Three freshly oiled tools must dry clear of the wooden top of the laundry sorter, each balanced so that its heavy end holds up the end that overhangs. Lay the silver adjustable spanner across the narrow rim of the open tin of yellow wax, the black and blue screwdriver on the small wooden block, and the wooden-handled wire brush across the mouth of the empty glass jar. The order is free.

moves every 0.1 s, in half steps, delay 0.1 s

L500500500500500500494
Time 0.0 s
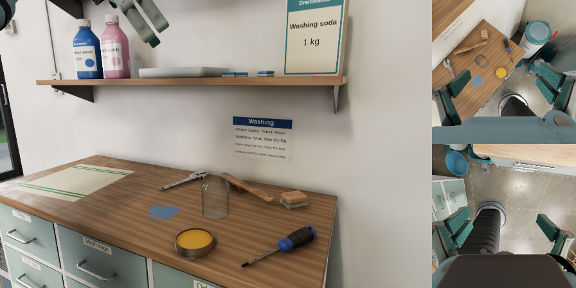C513 R483531213500600500464500407120e430492234 L477479375557582512522500402120e409427416

L514500501500498498500
L536500504498494496481
L563502506498488492500
L587504509497482488484
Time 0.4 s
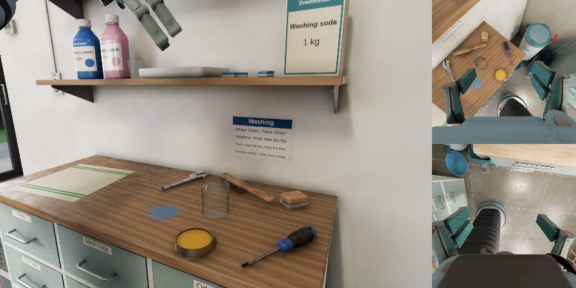C513 R483531213500600500464500407120e430492234 L485480376558580514527498404101e413425413

L601504510497480484500
L605504509497482480482
L607504511497484478500
L605504515497484478483
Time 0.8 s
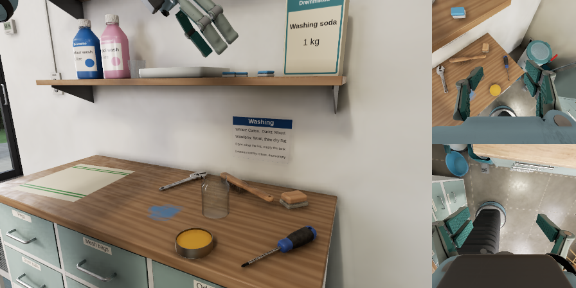C513 R484531213500600500464500407120e430492234 L507481378564574521540492409076e427419402

L601504516497484478500
L599504514497486476488
L587504511497490478500
L573504509497492482497
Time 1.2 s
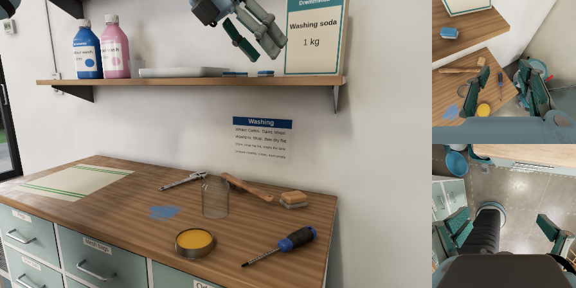C513 R484531213500600500464500407120e430492234 L528483381571565527548484414056e440420392

L553502507499494486500
L534500504499496490500
L516498503500500492500
L506498502
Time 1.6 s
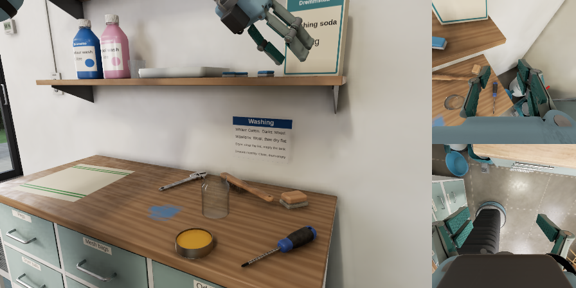C513 R484531213500600500464500407120e430492234 L537483382574561529550480416054e445421388

hold
L498498500500500500500
hold
hold
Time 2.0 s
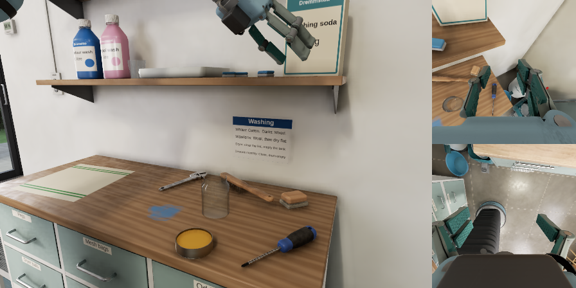C513 R484531213500600500464500407120e430492234 L537483382574560529549479415054e445421388

hold
R500502500 L500502500
R498506500e500508500 L500508500e500508500
R498514500e500516500 L500514500e500516500
R500522500e500524500 L500522500e500524500
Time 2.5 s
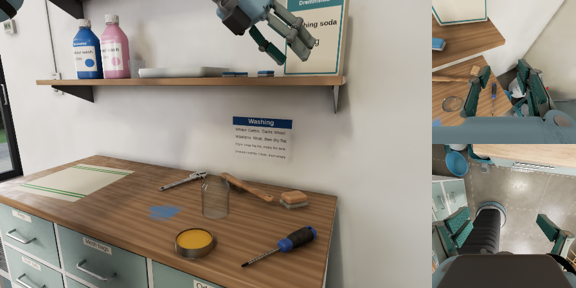C513 R483532213500600500464500407120e430494234 L537484382574560529549479416054e446423388

R500528500e500528500 L500528500e498530500
R500532500e500534500 L500534500e498536500
R500540500e500540500 L500540500e500542500
R500548500e500546500 L500548500e502546500
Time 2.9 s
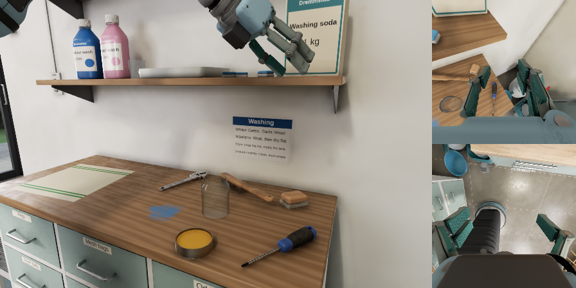C513 R484539213500600500464500407120e430502234 L537491382574560529549479416054e446431388

R500552500e498548500 L498552500e504546502
R500546500e498544500 L498546500e502542502
R500540500e500540500 L500538500e500540500
R498538500e500540500 L500536500e498540498
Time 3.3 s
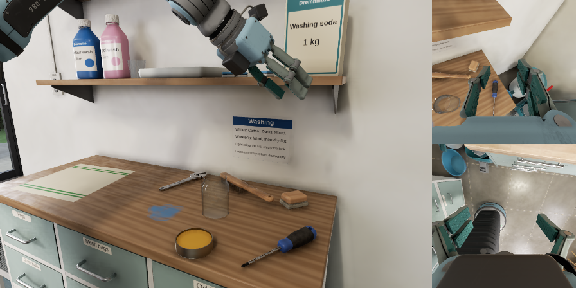C513 R484550213500600500464500407120e430511234 L537502382574560529549479416054e446440388

R498538500e500542500 L498538498e498540500
R500542500e500542500 L498540498e500542500
R500542500e500542500 L500542500e500542500
R500540500e500542500 L500540500e500542500
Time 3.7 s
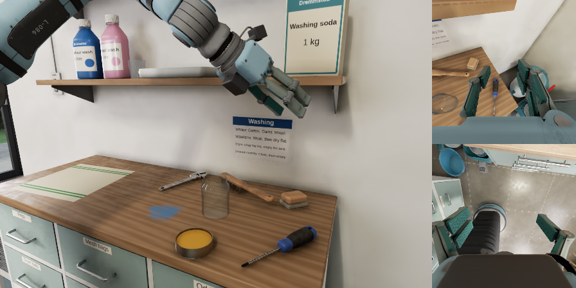C513 R484559213500600500464500407120e430520234 L537511382575560529549479416054e446449388

R500542500e500542500 L500542500e500542500
R500540500e500542500 L500540500e500542500
R498540500e500542500 L500542500e500542500
R498542500e500542500 L498542500e500542500
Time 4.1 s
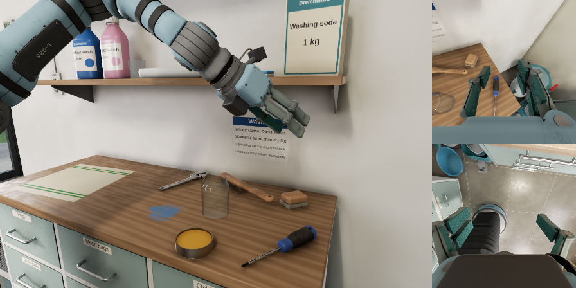C513 R484568213500600500464500407120e430530234 L537520382574560529549479415054e446458388

R500538500e500540500 L498538500e500540500
R500542500e500542500 L500542500e500542500
R500542500e500542500 L500540500e500542500
R500540500e500540500 L500538500e498540500
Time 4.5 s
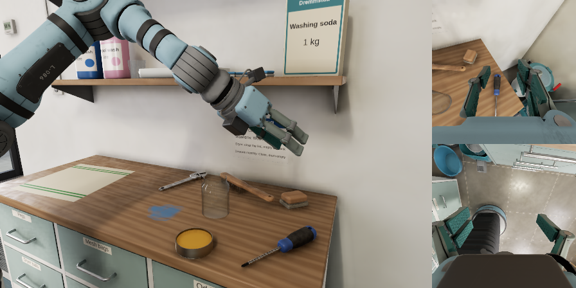C513 R483577213500600500464500407120e430539234 L537529382574560529549479416054e446467388

R500540500e500540500 L500540500e500540500
R498540500e500540500 L500540500e500540500
R498538500e500540500 L498538500e500540500
R500538500e500540500 L498540500e500540500
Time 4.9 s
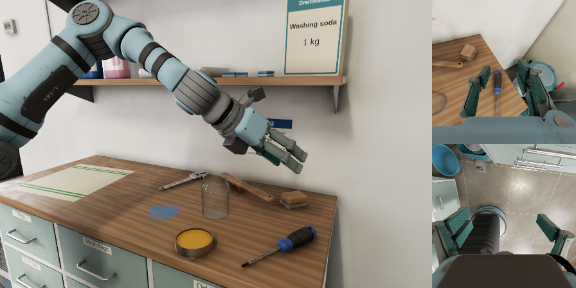C513 R483586213500600500464500407120e430547234 L537538382574560529549479415054e446476388

R500542500e500542500 L498544500e500542500
R500544500e500542500 L500544500e500542500
R500538500e500540500 L500536500e500540500
R500540500e500540500 L500538500e500540500
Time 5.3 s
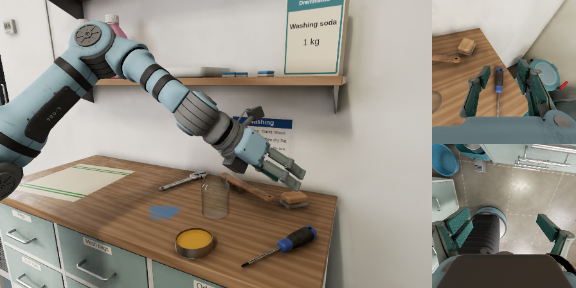C513 R483595213500600500464500407120e430556234 L537547382574560529549479416054e446485388

R500540500e500540500 L500540500e500540500
R498542500e500542500 L500542500e502542500
R500538500e500540500 L500538500e500538500
R500540500e500540500 L498540500e500540500
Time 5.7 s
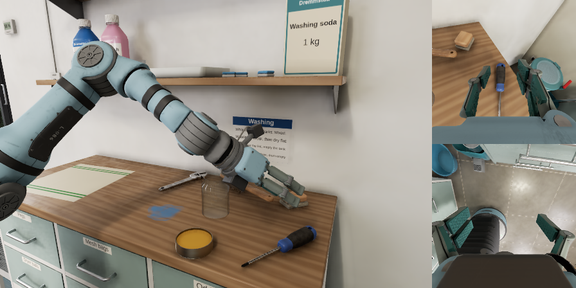C513 R483603213500600500464500407120e430565234 L537556382574560529549479416054e446494388

R500540500e500540500 L498540500e500540500
R498540500e500542500 L500540500e500540500
R500538500e500540500 L500538500e500540500
R500534498e500536500 L500534498e498538498
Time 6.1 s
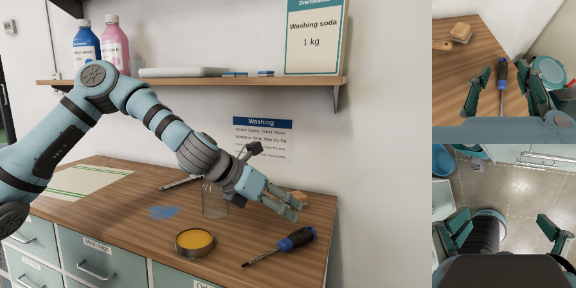C513 R483612213500600500464500407120e430574234 L537564382574560529549479416054e446503388

R500530500e502534498 L500530498e496536498
R500522500e502528500 L500522500e496528500
R500514500e500516500 L498514500e498518500
L498506500
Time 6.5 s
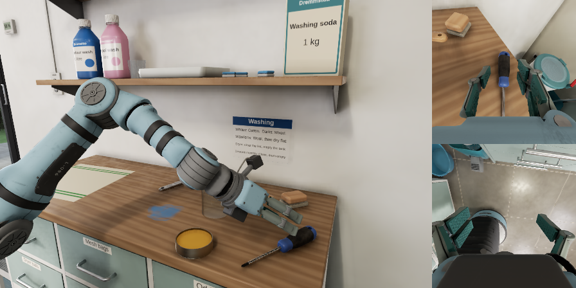C513 R484618213500600500464500407120e430580234 L537570382575560529549479415054e445509388

hold
hold
hold
hold
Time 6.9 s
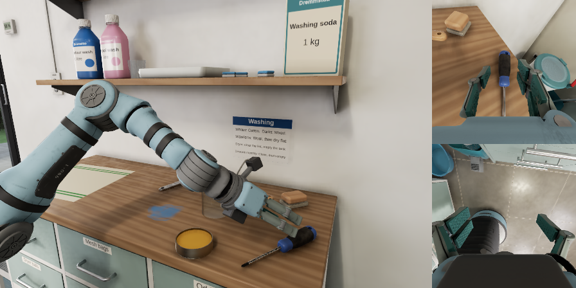C513 R484618213500600500464500407120e430579234 L537570382574560529549479416054e445509388

L508518501
L516534501
R500502500 L520542501
L518540499500502500500
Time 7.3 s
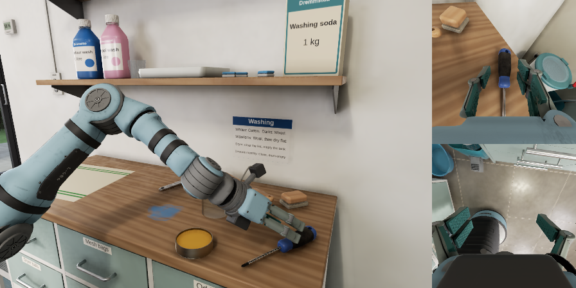C513 R484618213500600500464500407120e430580234 L540576382574560529550479416054e449511387

L512532499
L508522500
hold
L500502500
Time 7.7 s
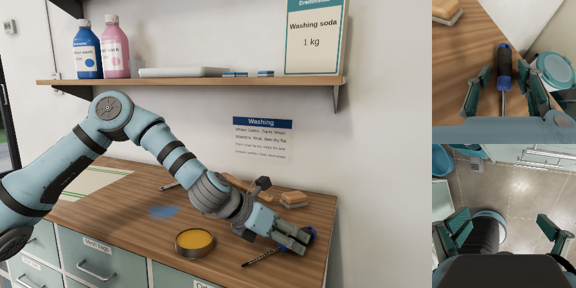C513 R483618213500600500464500407120e430580234 L542581382575560528549479415054e452514385

hold
L500502500500500500460
L500502500500500500460
L500502500500500500460
L500500500500500500460
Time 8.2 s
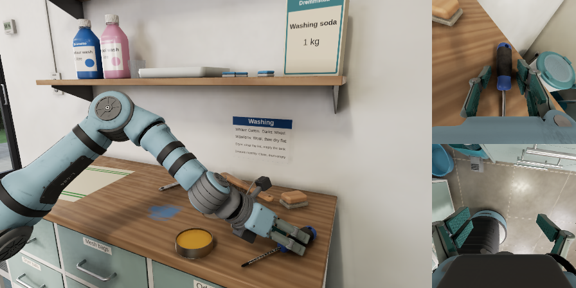C513 R483618213500600500464500407120e430580234 L542581382575560528549480415037e452514385

L500502502500500500469
hold
hold
hold
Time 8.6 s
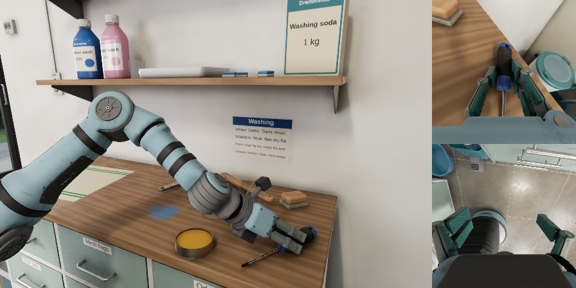C513 R483618213500600500464500407120e430580234 L542581382575560528548479415030e452514386

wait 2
L494482500
L490460503500498500500
L497444518500494502500
L508442538500488502500
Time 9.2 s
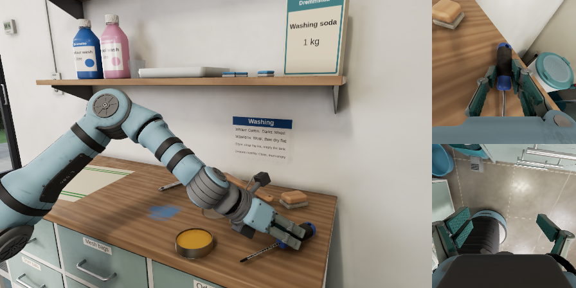C513 R484618213500600500464500407120e430580234 L541576383574560529549479416030e449511387

L524454559500486502500
L535468574500484502500
L539478580500484500500
L537482578502484500500
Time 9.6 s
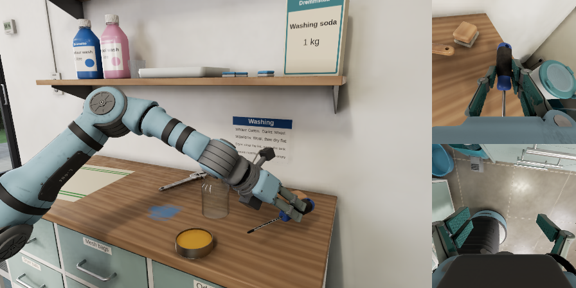C513 R484618213500600500464500407120e430580234 L546567396569563535558480421030e451514388

L528486566502486500500
L521488553504490498500
L512492537504494498500
L508496526502496498500
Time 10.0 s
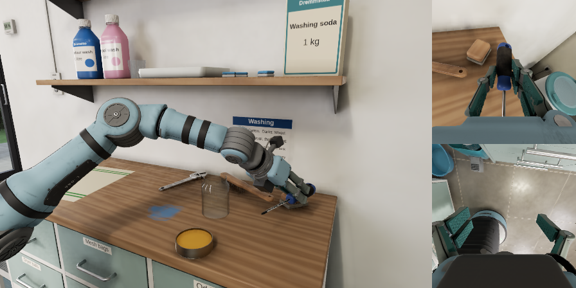C513 R484618213500600500464500407120e430580234 L552565409566563541565480426030e455519388

hold
hold
hold
hold
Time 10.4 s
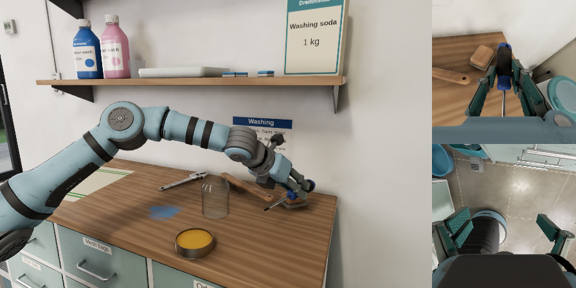C513 R484618213500600500464500407120e430580234 L553564412566562542565480427030e456519388

hold
L505502524500496500500
L511504551500492500500
L515506575500488498500
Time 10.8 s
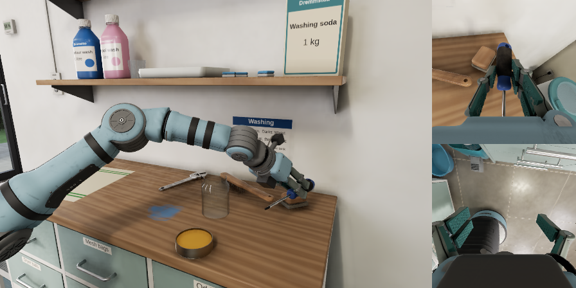C513 R483618213500600500464500407120e430580234 L554565417565563544567480429030e457522388

L518508589502488496500
L517518577504492496500
L515528555504494496500
L514528531
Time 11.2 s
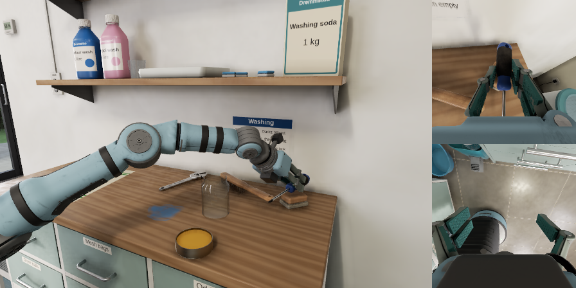C513 R484618213500600500464500407120e430580234 L558569432563561548572479433030e463533389

L509522511
L504510502
L500502500
hold
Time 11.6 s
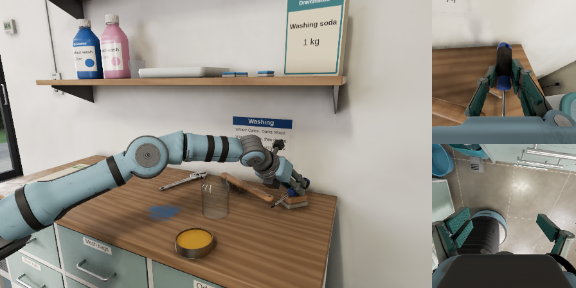C513 R484618213500600500464500407120e430580234 L559573434563560549572479433030e465537389

hold
L500500500500500500519
hold
hold
hold
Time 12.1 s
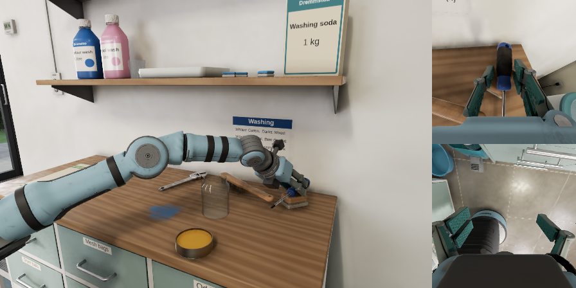C513 R484618213500600500464500407120e430580234 L559573434563560549572479433049e465537389

hold
hold
L488476499
L476454500498496498500
L461446514494484496500
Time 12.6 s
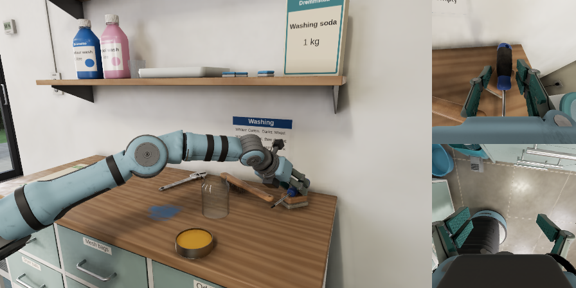C513 R484618213500600500464500407120e430580234 L558569434563560549572479434049e462532390

L448452531490472497500
L447470543488466497500
L451488547488464495500
L455496547488464493500
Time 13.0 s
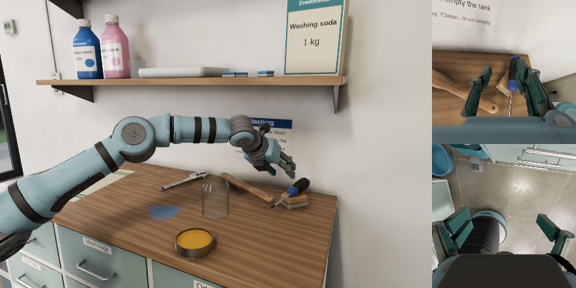C513 R483618213500600500464500407120e430580234 L547561441555563556582472451049e457527394

L453498545490464493497
L451498543490462493500
L450498541490462493500
L450500539490462493500
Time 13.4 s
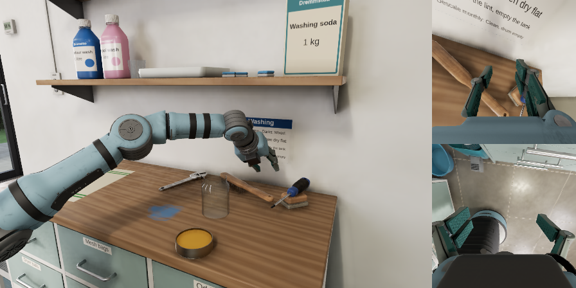C513 R483618213500600500464500407120e430580234 L538560450543565563590463477046e455527397

L450502539490462493500
L450502537489462491500
L448504533489464491500
L448504531489464491500
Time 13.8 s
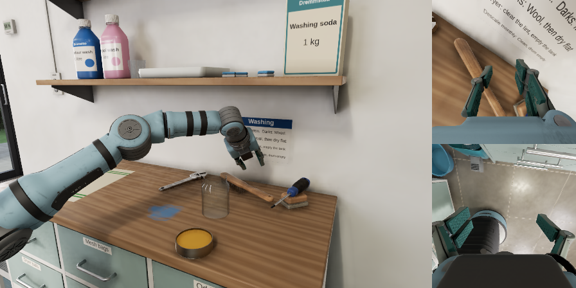C513 R484618213500600500464500407120e430580234 L527561459530568567590456504046e453528401

L448506529489462491500
L448508529491462489500
L449508525491464489497
L449508523489464489497
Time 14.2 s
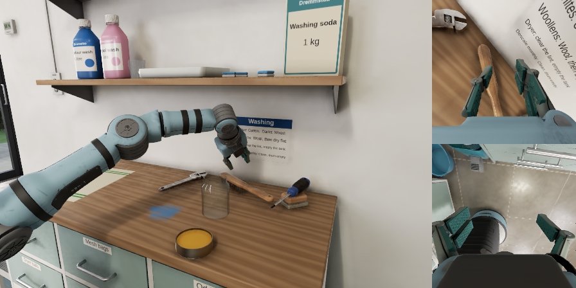C513 R484618213500600500464500407120e430580234 L517562465518571568581450531046e450528404

L451508521489464487500
L453512519491464487500
L455512519491464487500
L457512517489464487500
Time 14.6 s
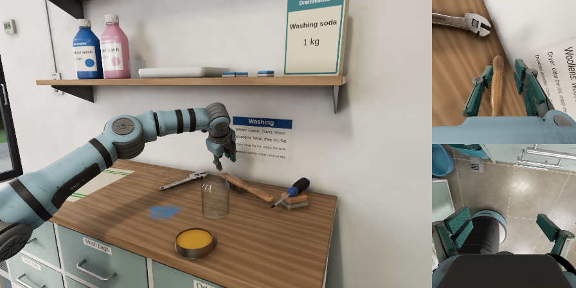C513 R483618213500600500464500407120e430580234 L507564469508575566565446554043e447529408

L457514515489464487500
L459514511491466487500
L461514510491466485500
L462512508489466485500
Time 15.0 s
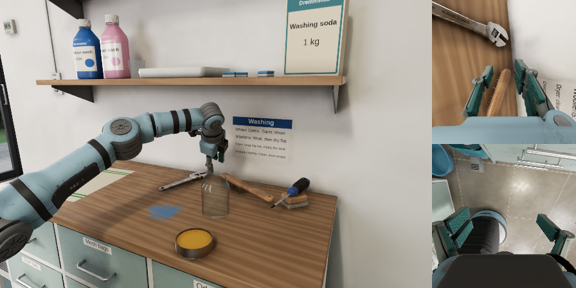C513 R484618213500600500464500407120e430580234 L498567473501579561543445572043e444531412

L464514508489466485500
L466514506489466485500
L468512506489466485497
L470510506489468485500
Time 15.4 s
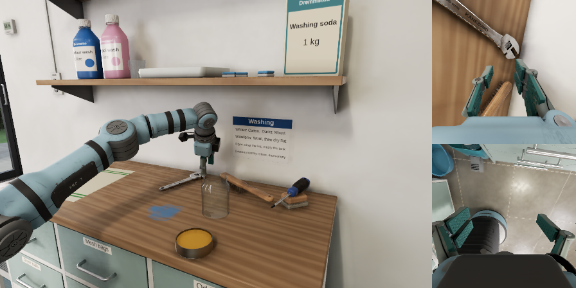C513 R484618213500600500464500407120e430580234 L491570474497585553516448584043e441533415

L472512504489468483500
L474510504489468483500
L476510503489468485500
L476508503489468485500
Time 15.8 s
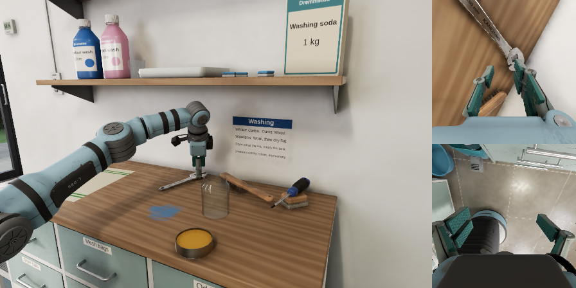C513 R483618213500600500464500407120e430580234 L485572476497589545489455589040e438535417

L476506503489468483500
L476506503489470483500
L478506503487470483500
L478506503487468485500
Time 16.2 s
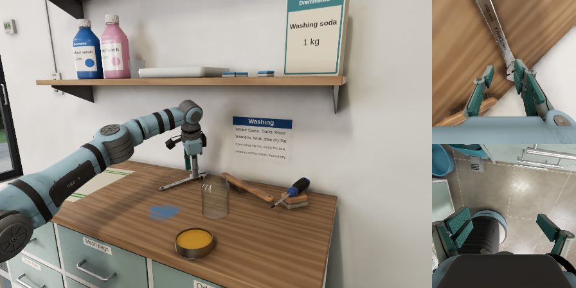C513 R483618213500600500464500407120e430580234 L480574477500593536463466586040e435536420

L480504503487468485500
L480502503487470485500
L480500503487472485497
L484500503491480489500
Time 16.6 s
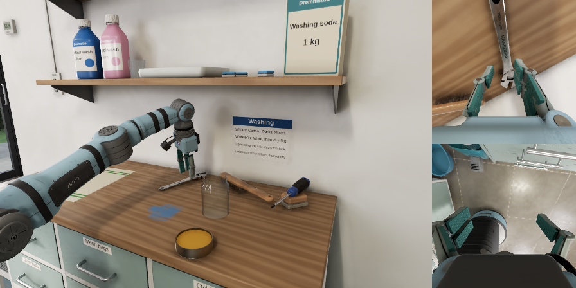C513 R484618213500600500464500407120e430580234 L476575478504596526440481578040e434537421

L490500501494486492500
L496500500
hold
hold
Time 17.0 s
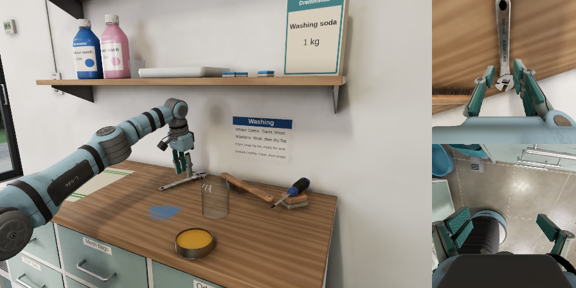C513 R483618213500600500464500407120e430580234 L474575478507597522432488573037e434537421

hold
hold
L498504500
L498508502
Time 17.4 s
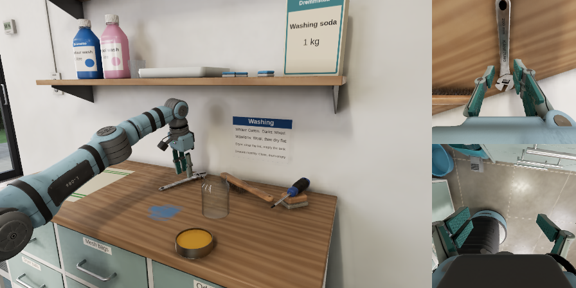C513 R484618213500600500464500407120e430580234 L474575478507597523433488573037e433538421

L500508504
L500508502
L498510502
L498510502
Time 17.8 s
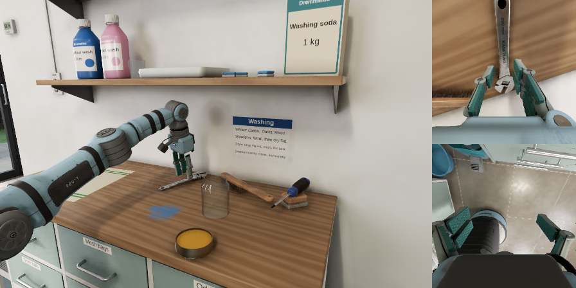C513 R484618213500600500464500407120e430580234 L474577479507597523433488573037e433539422

L498508502
L498508502
L500510502502498498500
L500510502
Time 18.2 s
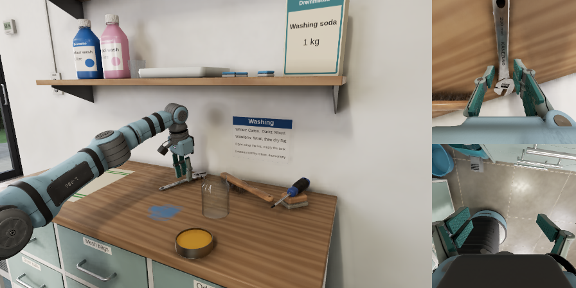C513 R484618213500600500464500407120e430580234 L474579479507597523432488572037e431542424

L498508502500500500500
L498508500
L500506498
L500506498
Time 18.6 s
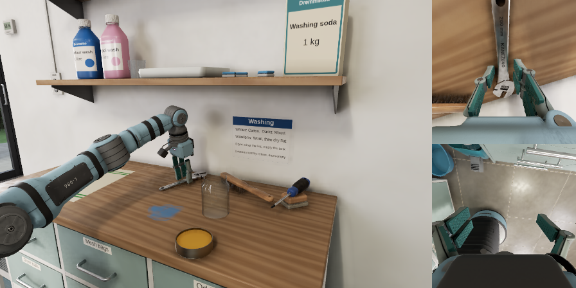C513 R484618213500600500464500407120e430580234 L474581479507597523432488572037e430544425

L500508500
L500508500500500500463
L500500500
hold
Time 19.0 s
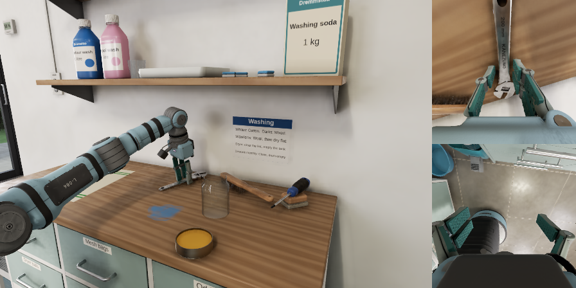C513 R483618213500600500464500407120e430580234 L474582479508597523432488572021e430545425

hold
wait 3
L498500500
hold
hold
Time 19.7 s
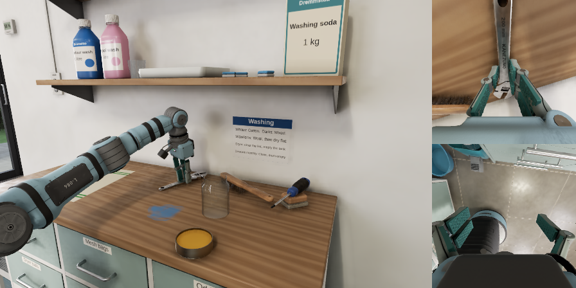C513 R484618213500600500464500407120e430580234 L474582480507597523432488572020e430545425

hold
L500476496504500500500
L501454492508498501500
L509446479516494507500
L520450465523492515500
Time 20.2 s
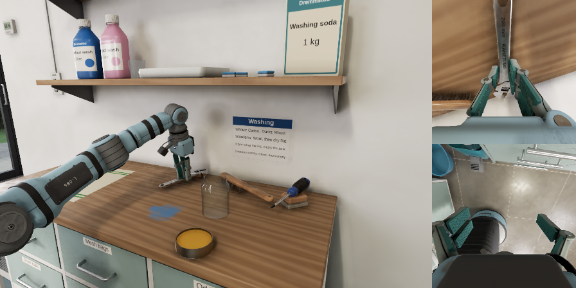C513 R484618214500600500464500407120e430580234 L474576479505596528431483571021e429541424

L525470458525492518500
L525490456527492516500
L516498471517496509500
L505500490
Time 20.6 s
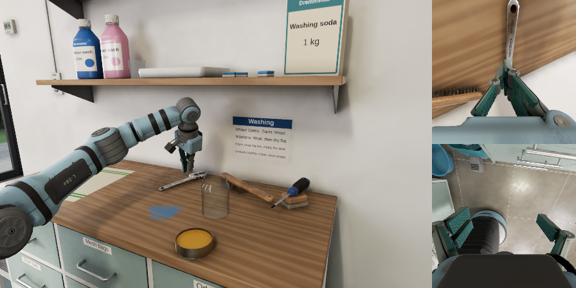C513 R484618213500600500464500407120e430580234 L479570470492588547431461561000e431539423

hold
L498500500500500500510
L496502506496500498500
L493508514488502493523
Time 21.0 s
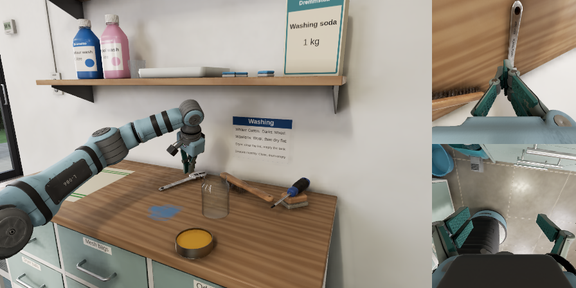C513 R483618213500600500464500407120e430580234 L479570469491588547431460561006e431538423

L486510525481504485500
L480514531477504481516
L478516531477506481500
L480514527481506483507
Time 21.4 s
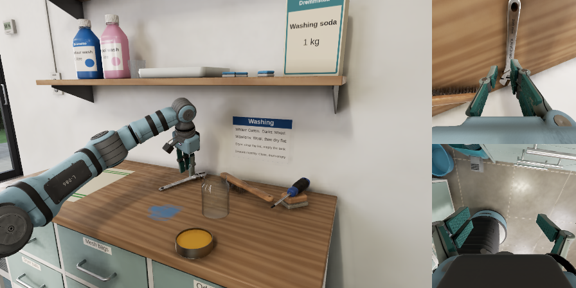C513 R483618213500600500464500407120e430580234 L476573475503594533429479567034e429542425

L483512519487504487500
L489508511494502492500
L494504506496500496500
hold
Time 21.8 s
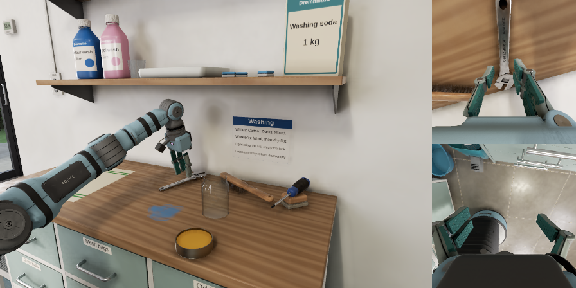C513 R483618213500600500464500407120e430580234 L473575479512597523430492571038e428543425

hold
hold
hold
hold
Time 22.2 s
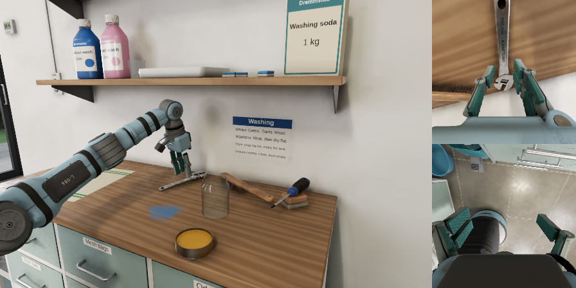C513 R483618213500600500464500407120e430580234 L473575479512597523430492571038e428543425

L500500500
L500504502
L500508502
L502510502
L502510502500500502500
L502510502
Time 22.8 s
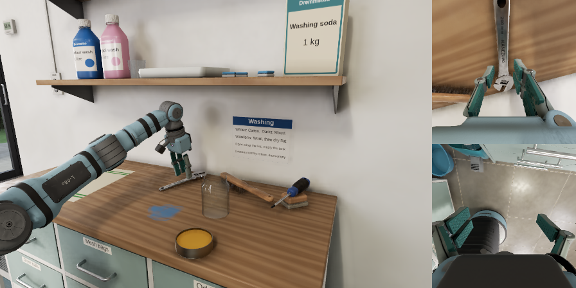C513 R484618213500600500464500407120e430580234 L473577479512597523430492571038e428544425

L502508504498498500500
L502508504498498500500
L500508502
L500508502
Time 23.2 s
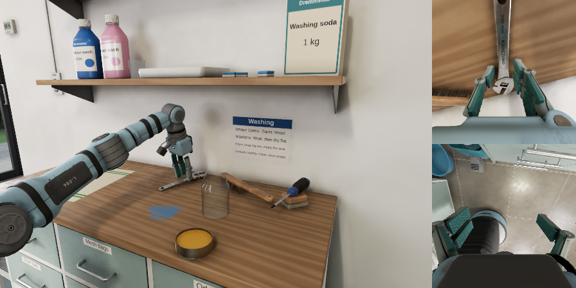C513 R484618213500600500464500407120e430580234 L474579480511597522429492570038e430543425

L502508502
L502508502
L500508500498500502500
L500508500
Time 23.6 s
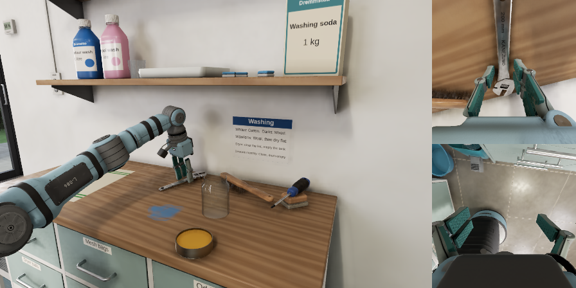C513 R484618213500600500464500407120e430580234 L474581480511597522429492570038e431543424

L500506500500500500500
L500500500
hold
hold
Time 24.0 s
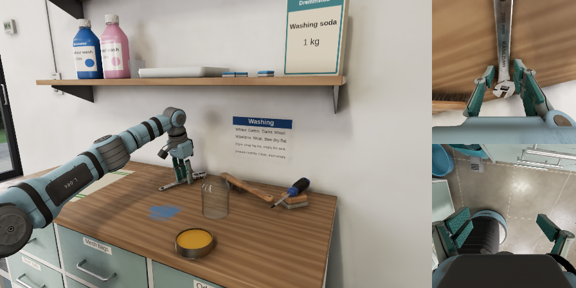C513 R483618213500600500464500407120e430580234 L474582480510597521429492570038e431544424

hold
hold
hold
L500500500500500500462
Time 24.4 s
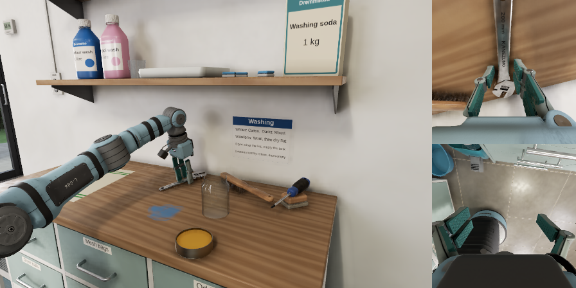C513 R483618213500600500464500407120e430580234 L474582480510597521429492570038e431544424

L500502500
hold
hold
hold
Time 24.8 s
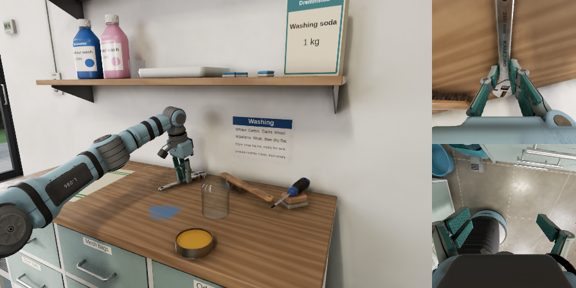C513 R483618213500600500464500407120e430580234 L474581480510597522429492570021e431543424

hold
L500498500500500498500
L500488500502500498500
L498476498504500498500
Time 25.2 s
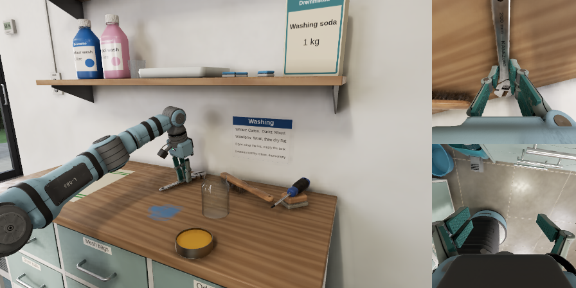C513 R484618213500600500464500407120e430580234 L474581481511597522429492570020e430544425

L498468496506500498500
L498472494506500496500
L498482496
L498490500
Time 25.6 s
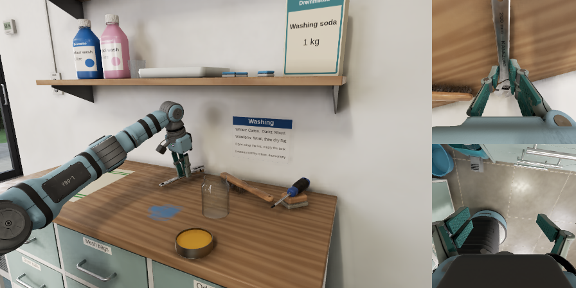C513 R483618213500600500464500407120e430580234 L474575480513596526429491570020e427545426

hold
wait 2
L500498498
hold
L500498496
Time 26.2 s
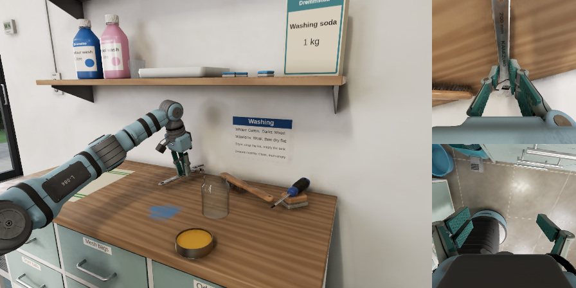C513 R484618213500600500464500407120e430580234 L474575480513596526429491570020e427544426

hold
hold
hold
L503480492504498506500
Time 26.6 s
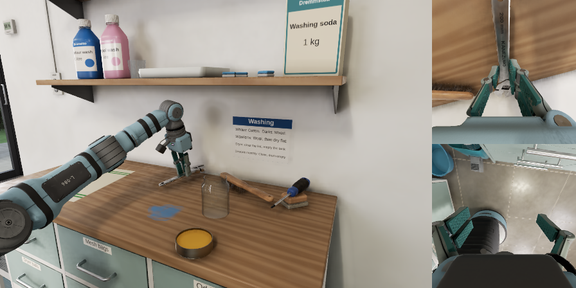C513 R484618213500600500464500407120e430580234 L474575480513596526429491570020e427544426

L509466481511496511500
L518470467519494517500
L524484460523494521500
L527492456525494520500
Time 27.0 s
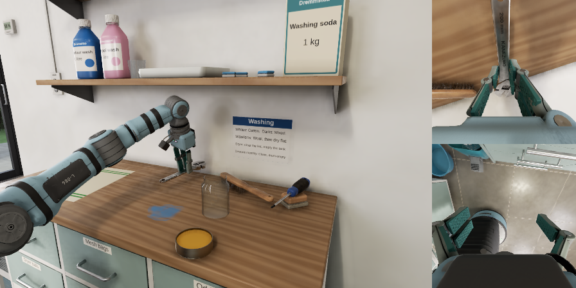C513 R483618213500600500464500407120e430580234 L477570475502593536428476565020e429540424

L527494450527496516500
L528484434524502504500
L531468418518508495500
L524452410507516490500
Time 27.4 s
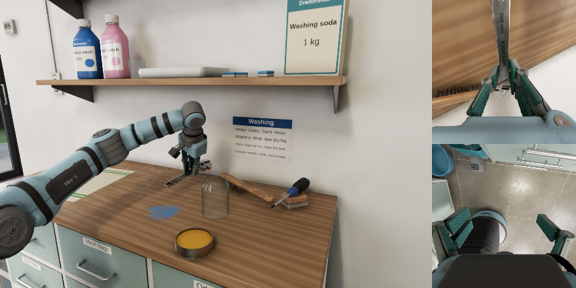C513 R484618213500600500464500407120e430580234 L483568462494583555430457558020e430537423

L512442411497522486500
L503440414489526487500
L495440418483530489500
L489446423483532489500
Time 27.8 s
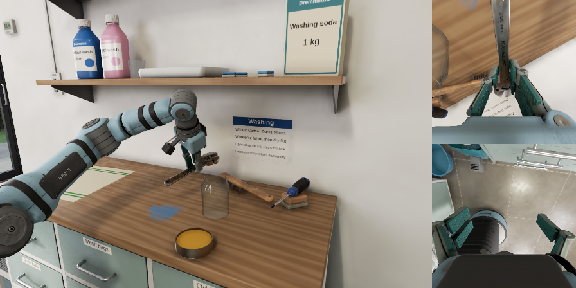C513 R484618213500600500464500407120e430580234 L486556443511584553438464569020e423528421

L485450423483534491500
L485458421484536495500
L485468421486536499500
L485478419488536501500
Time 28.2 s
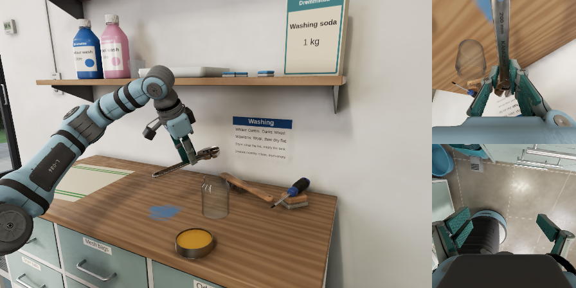C513 R484618213500600500464500407120e430580234 L483546426527588538457475587020e415521419

L487488419488536503500
L491502414486536505500
L493514416488534507500
L497522428490530507500
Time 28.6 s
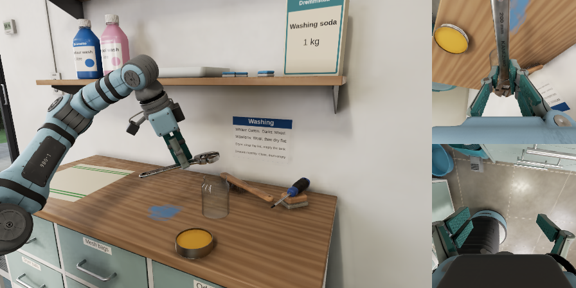C513 R483618213500600500464500407120e430580234 L481545408532592524481481596020e411515416

L500524442492524506500
L499520460494518504500
L499514476496510502500
L499506488496506502500
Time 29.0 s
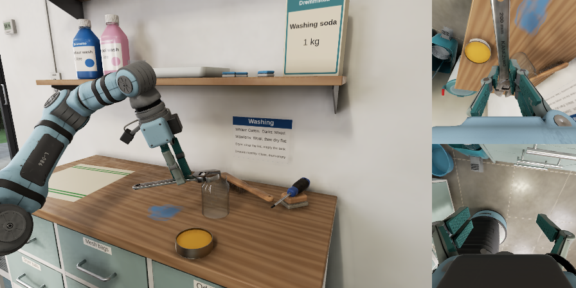C513 R484618213500600500464500407120e430580234 L481550398531594516497484599020e412514415

hold
L500498500500500500500
L498498500
L498500496
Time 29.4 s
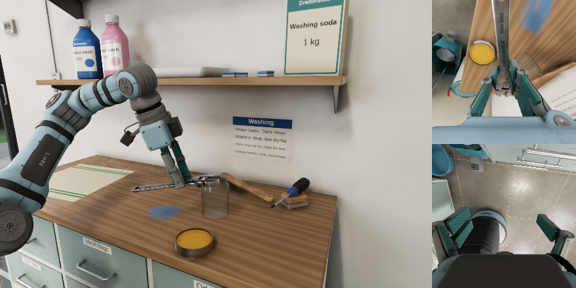C513 R484618213500600500464500407120e430580234 L481551397531594514498486599020e412515415

L503518486500506502500
L506538472498514504500
L509560457494520506500
L511574449493524510500
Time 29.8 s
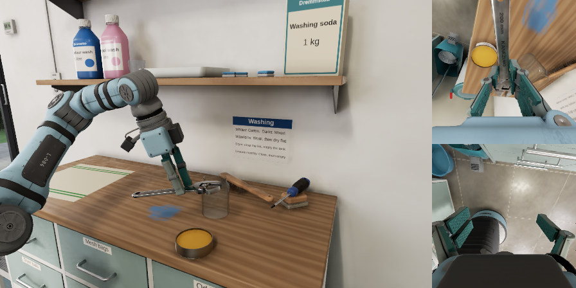C513 R483618213500600500464500407120e430580234 L482557392530595512505486599020e415517416

L509574457493520510500
L506564472494512506500
L503544486496506502500
L502528494
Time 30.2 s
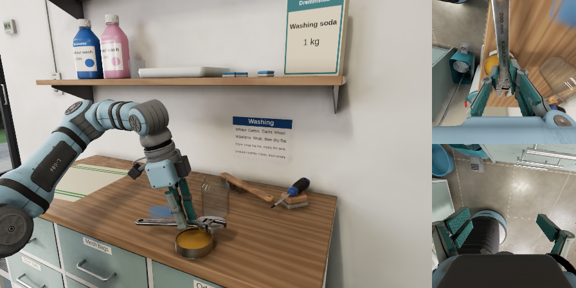C513 R484618213500600500464500407120e430580234 L484573385524597505518491598020e422523419

L500512498
hold
hold
hold
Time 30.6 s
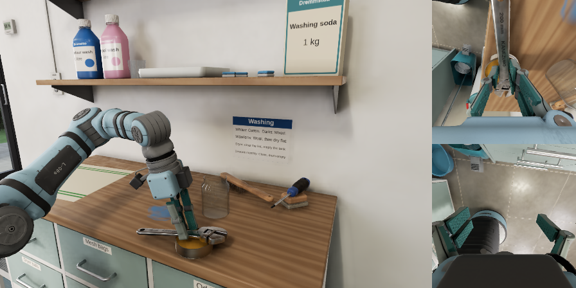C513 R484618213500600500464500407120e430580234 L484575384524597504519491598020e423525419

hold
L498498502
hold
L498498502
hold
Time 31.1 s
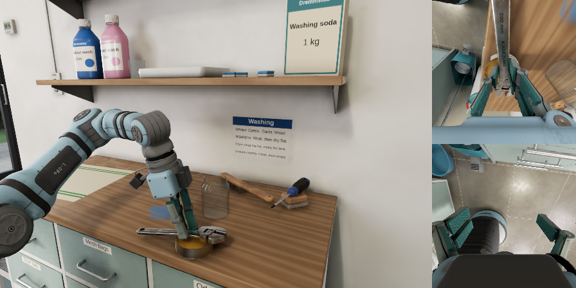C513 R484618213500600500464500407120e430580234 L484575385525597504519491598020e423526420

hold
hold
L500498500500500500513
hold
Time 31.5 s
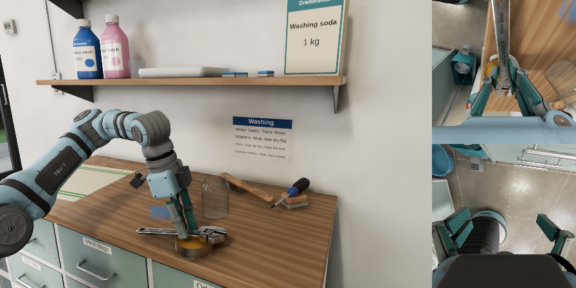C513 R484618213500600500464500407120e430580234 L484575385524597504519491598024e423526420

hold
L498500498
hold
L500500500
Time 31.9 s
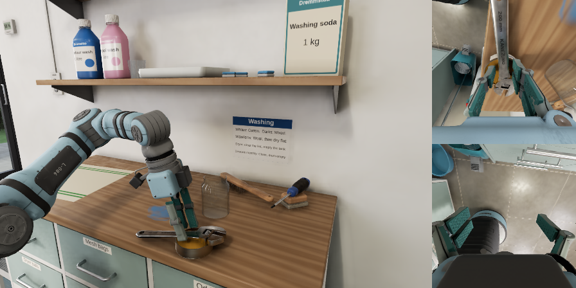C513 R483618213500600500464500407120e430580234 L484575385525597504519491598034e423526420

hold
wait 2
L498476500
L502452502502502502500
L527442508510508499500
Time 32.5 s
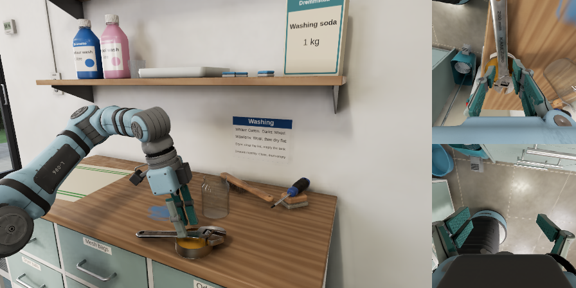C513 R484618213500600500464500407120e430580234 L484570385524597504519491598034e421520417

L557448518516516497500
L582466531520522497500
L597482542522526495500
L597492550524526493500
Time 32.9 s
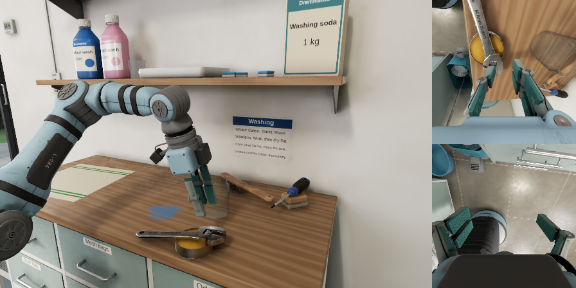C513 R483618213500600500464500407120e430580234 L500562391526596514533478592034e428508403

L594496558524524493500
L586500563526524492500
L582502569528524494500
L577506577530524496500
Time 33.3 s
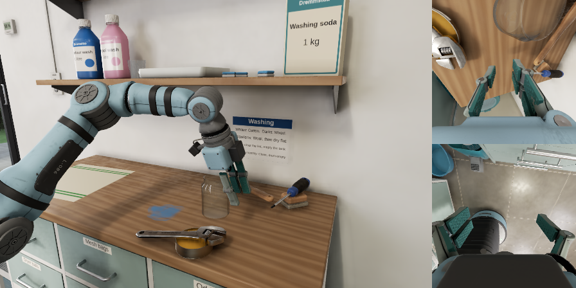C513 R483618213500600500464500407120e430580234 L519562404532592524549462579034e441511396

L567510584530524498500
L550512589528526500500
L534512598526528502503
L508512598518526503503
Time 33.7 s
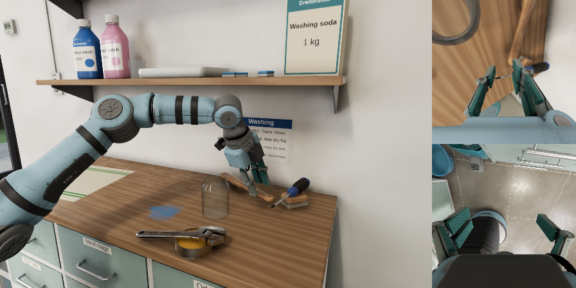C513 R484618213500600500464500407120e430580234 L530564423536587534563450560034e450518396

L488510591510526503500
L477510574500522504500
L471510554494518502500
L476510534494514502500
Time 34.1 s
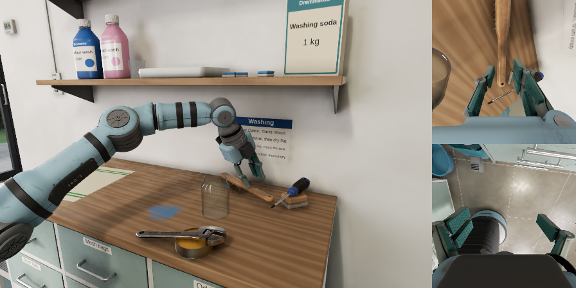C513 R484618213500600500464500407120e430580234 L526567438539588528574452547037e447524405

L485508519496510500500
L493504508498504500500
hold
hold
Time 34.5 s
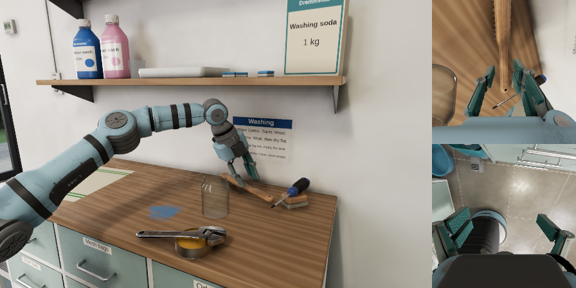C513 R483618213500600500464500407120e430580234 L524568441540588524576453545037e445526408

hold
L506516508
L513534515
L517542519500498500500
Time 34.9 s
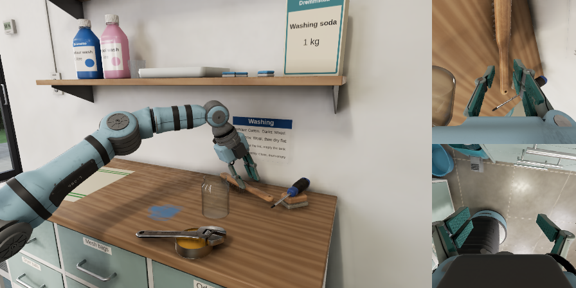C513 R483618213500600500464500407120e430580234 L526571442540588524576453545037e447528407

L517540515
L515532511
L510520505
L504508504
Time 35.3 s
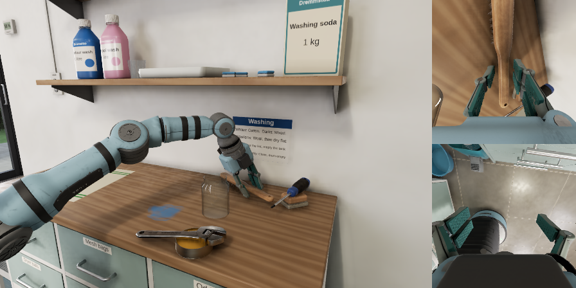C513 R484618213500600500464500407120e430580234 L529578445540588524576453546037e452532405

hold
hold
L500500500500500500463
hold
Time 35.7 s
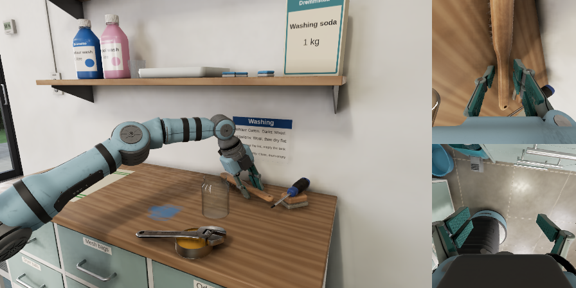C513 R483618213500600500464500407120e430580234 L529579445540588525576453546032e452533405

hold
hold
hold
hold
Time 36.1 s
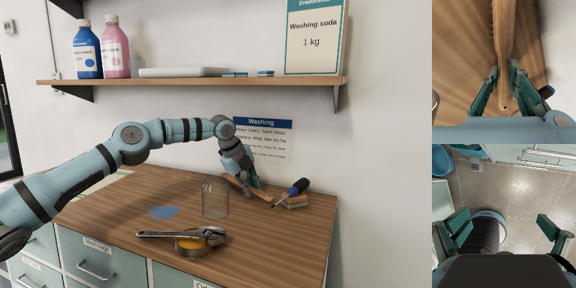C513 R484618213500600500464500407120e430580234 L529579445540588525576453546019e452533405

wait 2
L496482496
L494466494
L495460490502498500500
L497462486504498500500
L499472488504498500500
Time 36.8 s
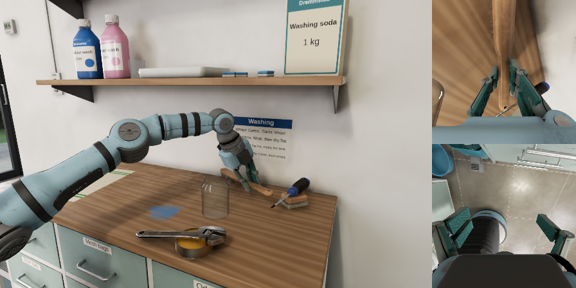C513 R484618213500600500464500407120e430580234 L528572444540588525575453546019e451529404

L501484490504498498500
L502492496
L500496498
hold
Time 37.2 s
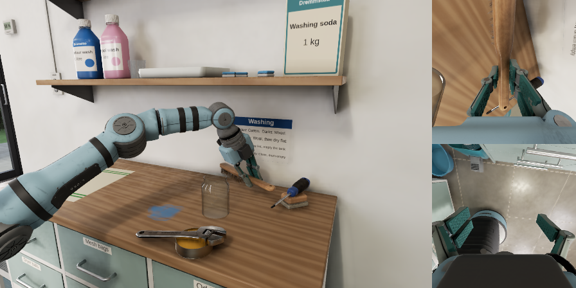C513 R484618213500600500464500407120e430580234 L529569442541587528574451546019e450527404

hold
hold
hold
L501490480506498504500
L501478460510496505500
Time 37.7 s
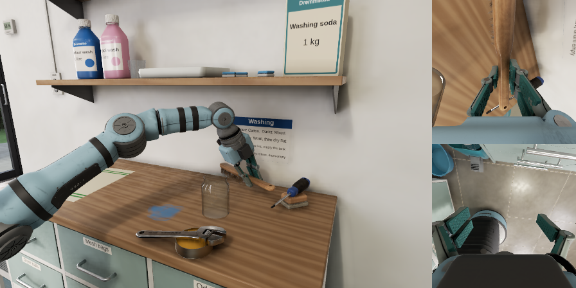C513 R484618213500600500464500407120e430580234 L529569441540587529574451546019e450526403

L498458438512500505500
L491442422512504501500
L483434421510508499500
L473432424504510498500
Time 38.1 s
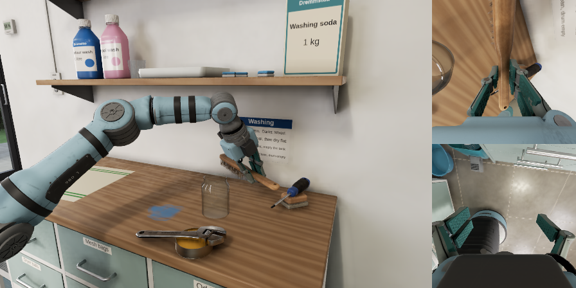C513 R484618213500600500464500407120e430580234 L528558426540584537575447539019e445516398

L461438424496510498500
L451444427490510499500
L443458427484506501500
L442478432482504505500
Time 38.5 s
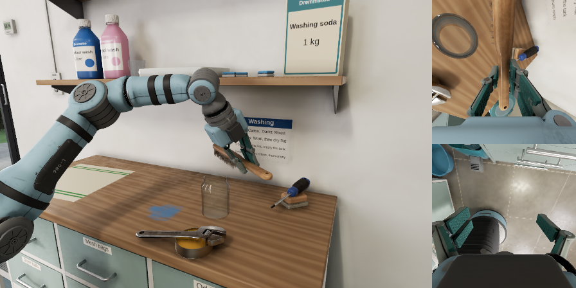C513 R484618213500600500464500407120e430580234 L518546410543585531576447538019e434507398

L455506449484502507500
L472526468488500505500
L489532485492500504500
L500526496
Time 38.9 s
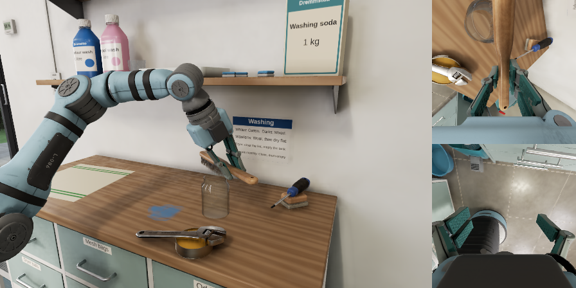C513 R483618213500600500464500407120e430580234 L511549402541588523578453542019e429507401

L502514500
hold
hold
hold
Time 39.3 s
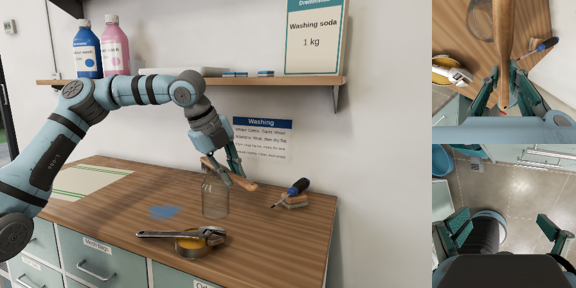C513 R484618213500600500464500407120e430580234 L511551402540589523578454542019e430507401

L498500500500500500516
hold
hold
hold
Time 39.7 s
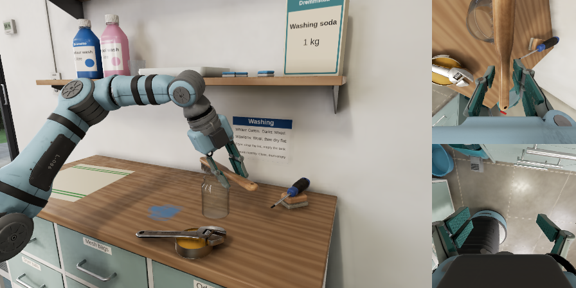C513 R483618213500600500464500407120e430580234 L511551402540589523578454542036e430507401

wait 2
L492480495
L481460489
L471444486
L463440482
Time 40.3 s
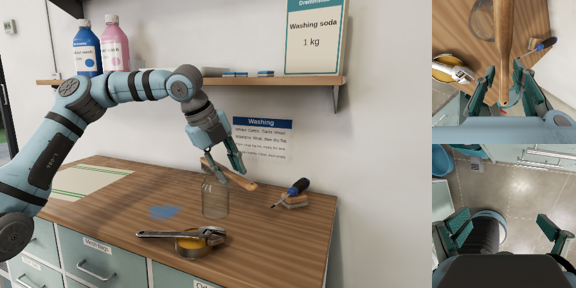C513 R484618213500600500464500407120e430580234 L509546400540589523578454542036e426504399

L461446482
L463454484500500500500
L471470490
L480482493
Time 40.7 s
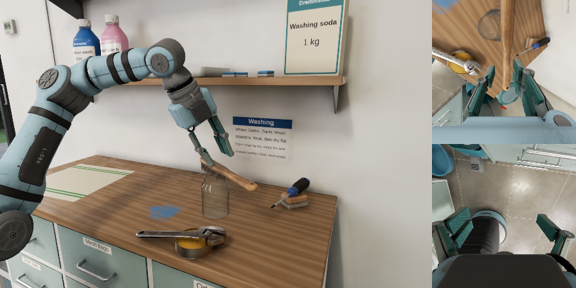C513 R483618213500600500464500407120e430580234 L501535397541588523578453542036e420500396

L490492497
hold
hold
hold
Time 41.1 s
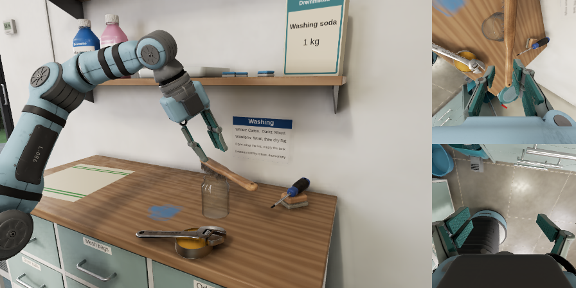C513 R484618213500600500464500407120e430580234 L499533396541588523578453542036e419500396

hold
hold
hold
hold
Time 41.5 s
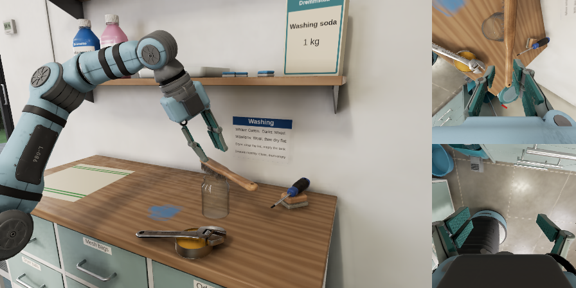C513 R483618213500600500464500407120e430580234 L499533396541588523578453542036e419500396

hold
hold
hold
hold
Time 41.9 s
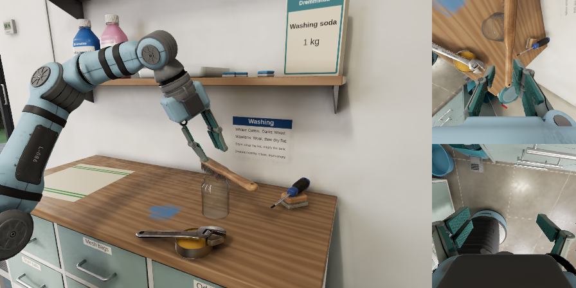C513 R484618213500600500464500407120e430580234 L499533396541588523578453542036e419500396

done
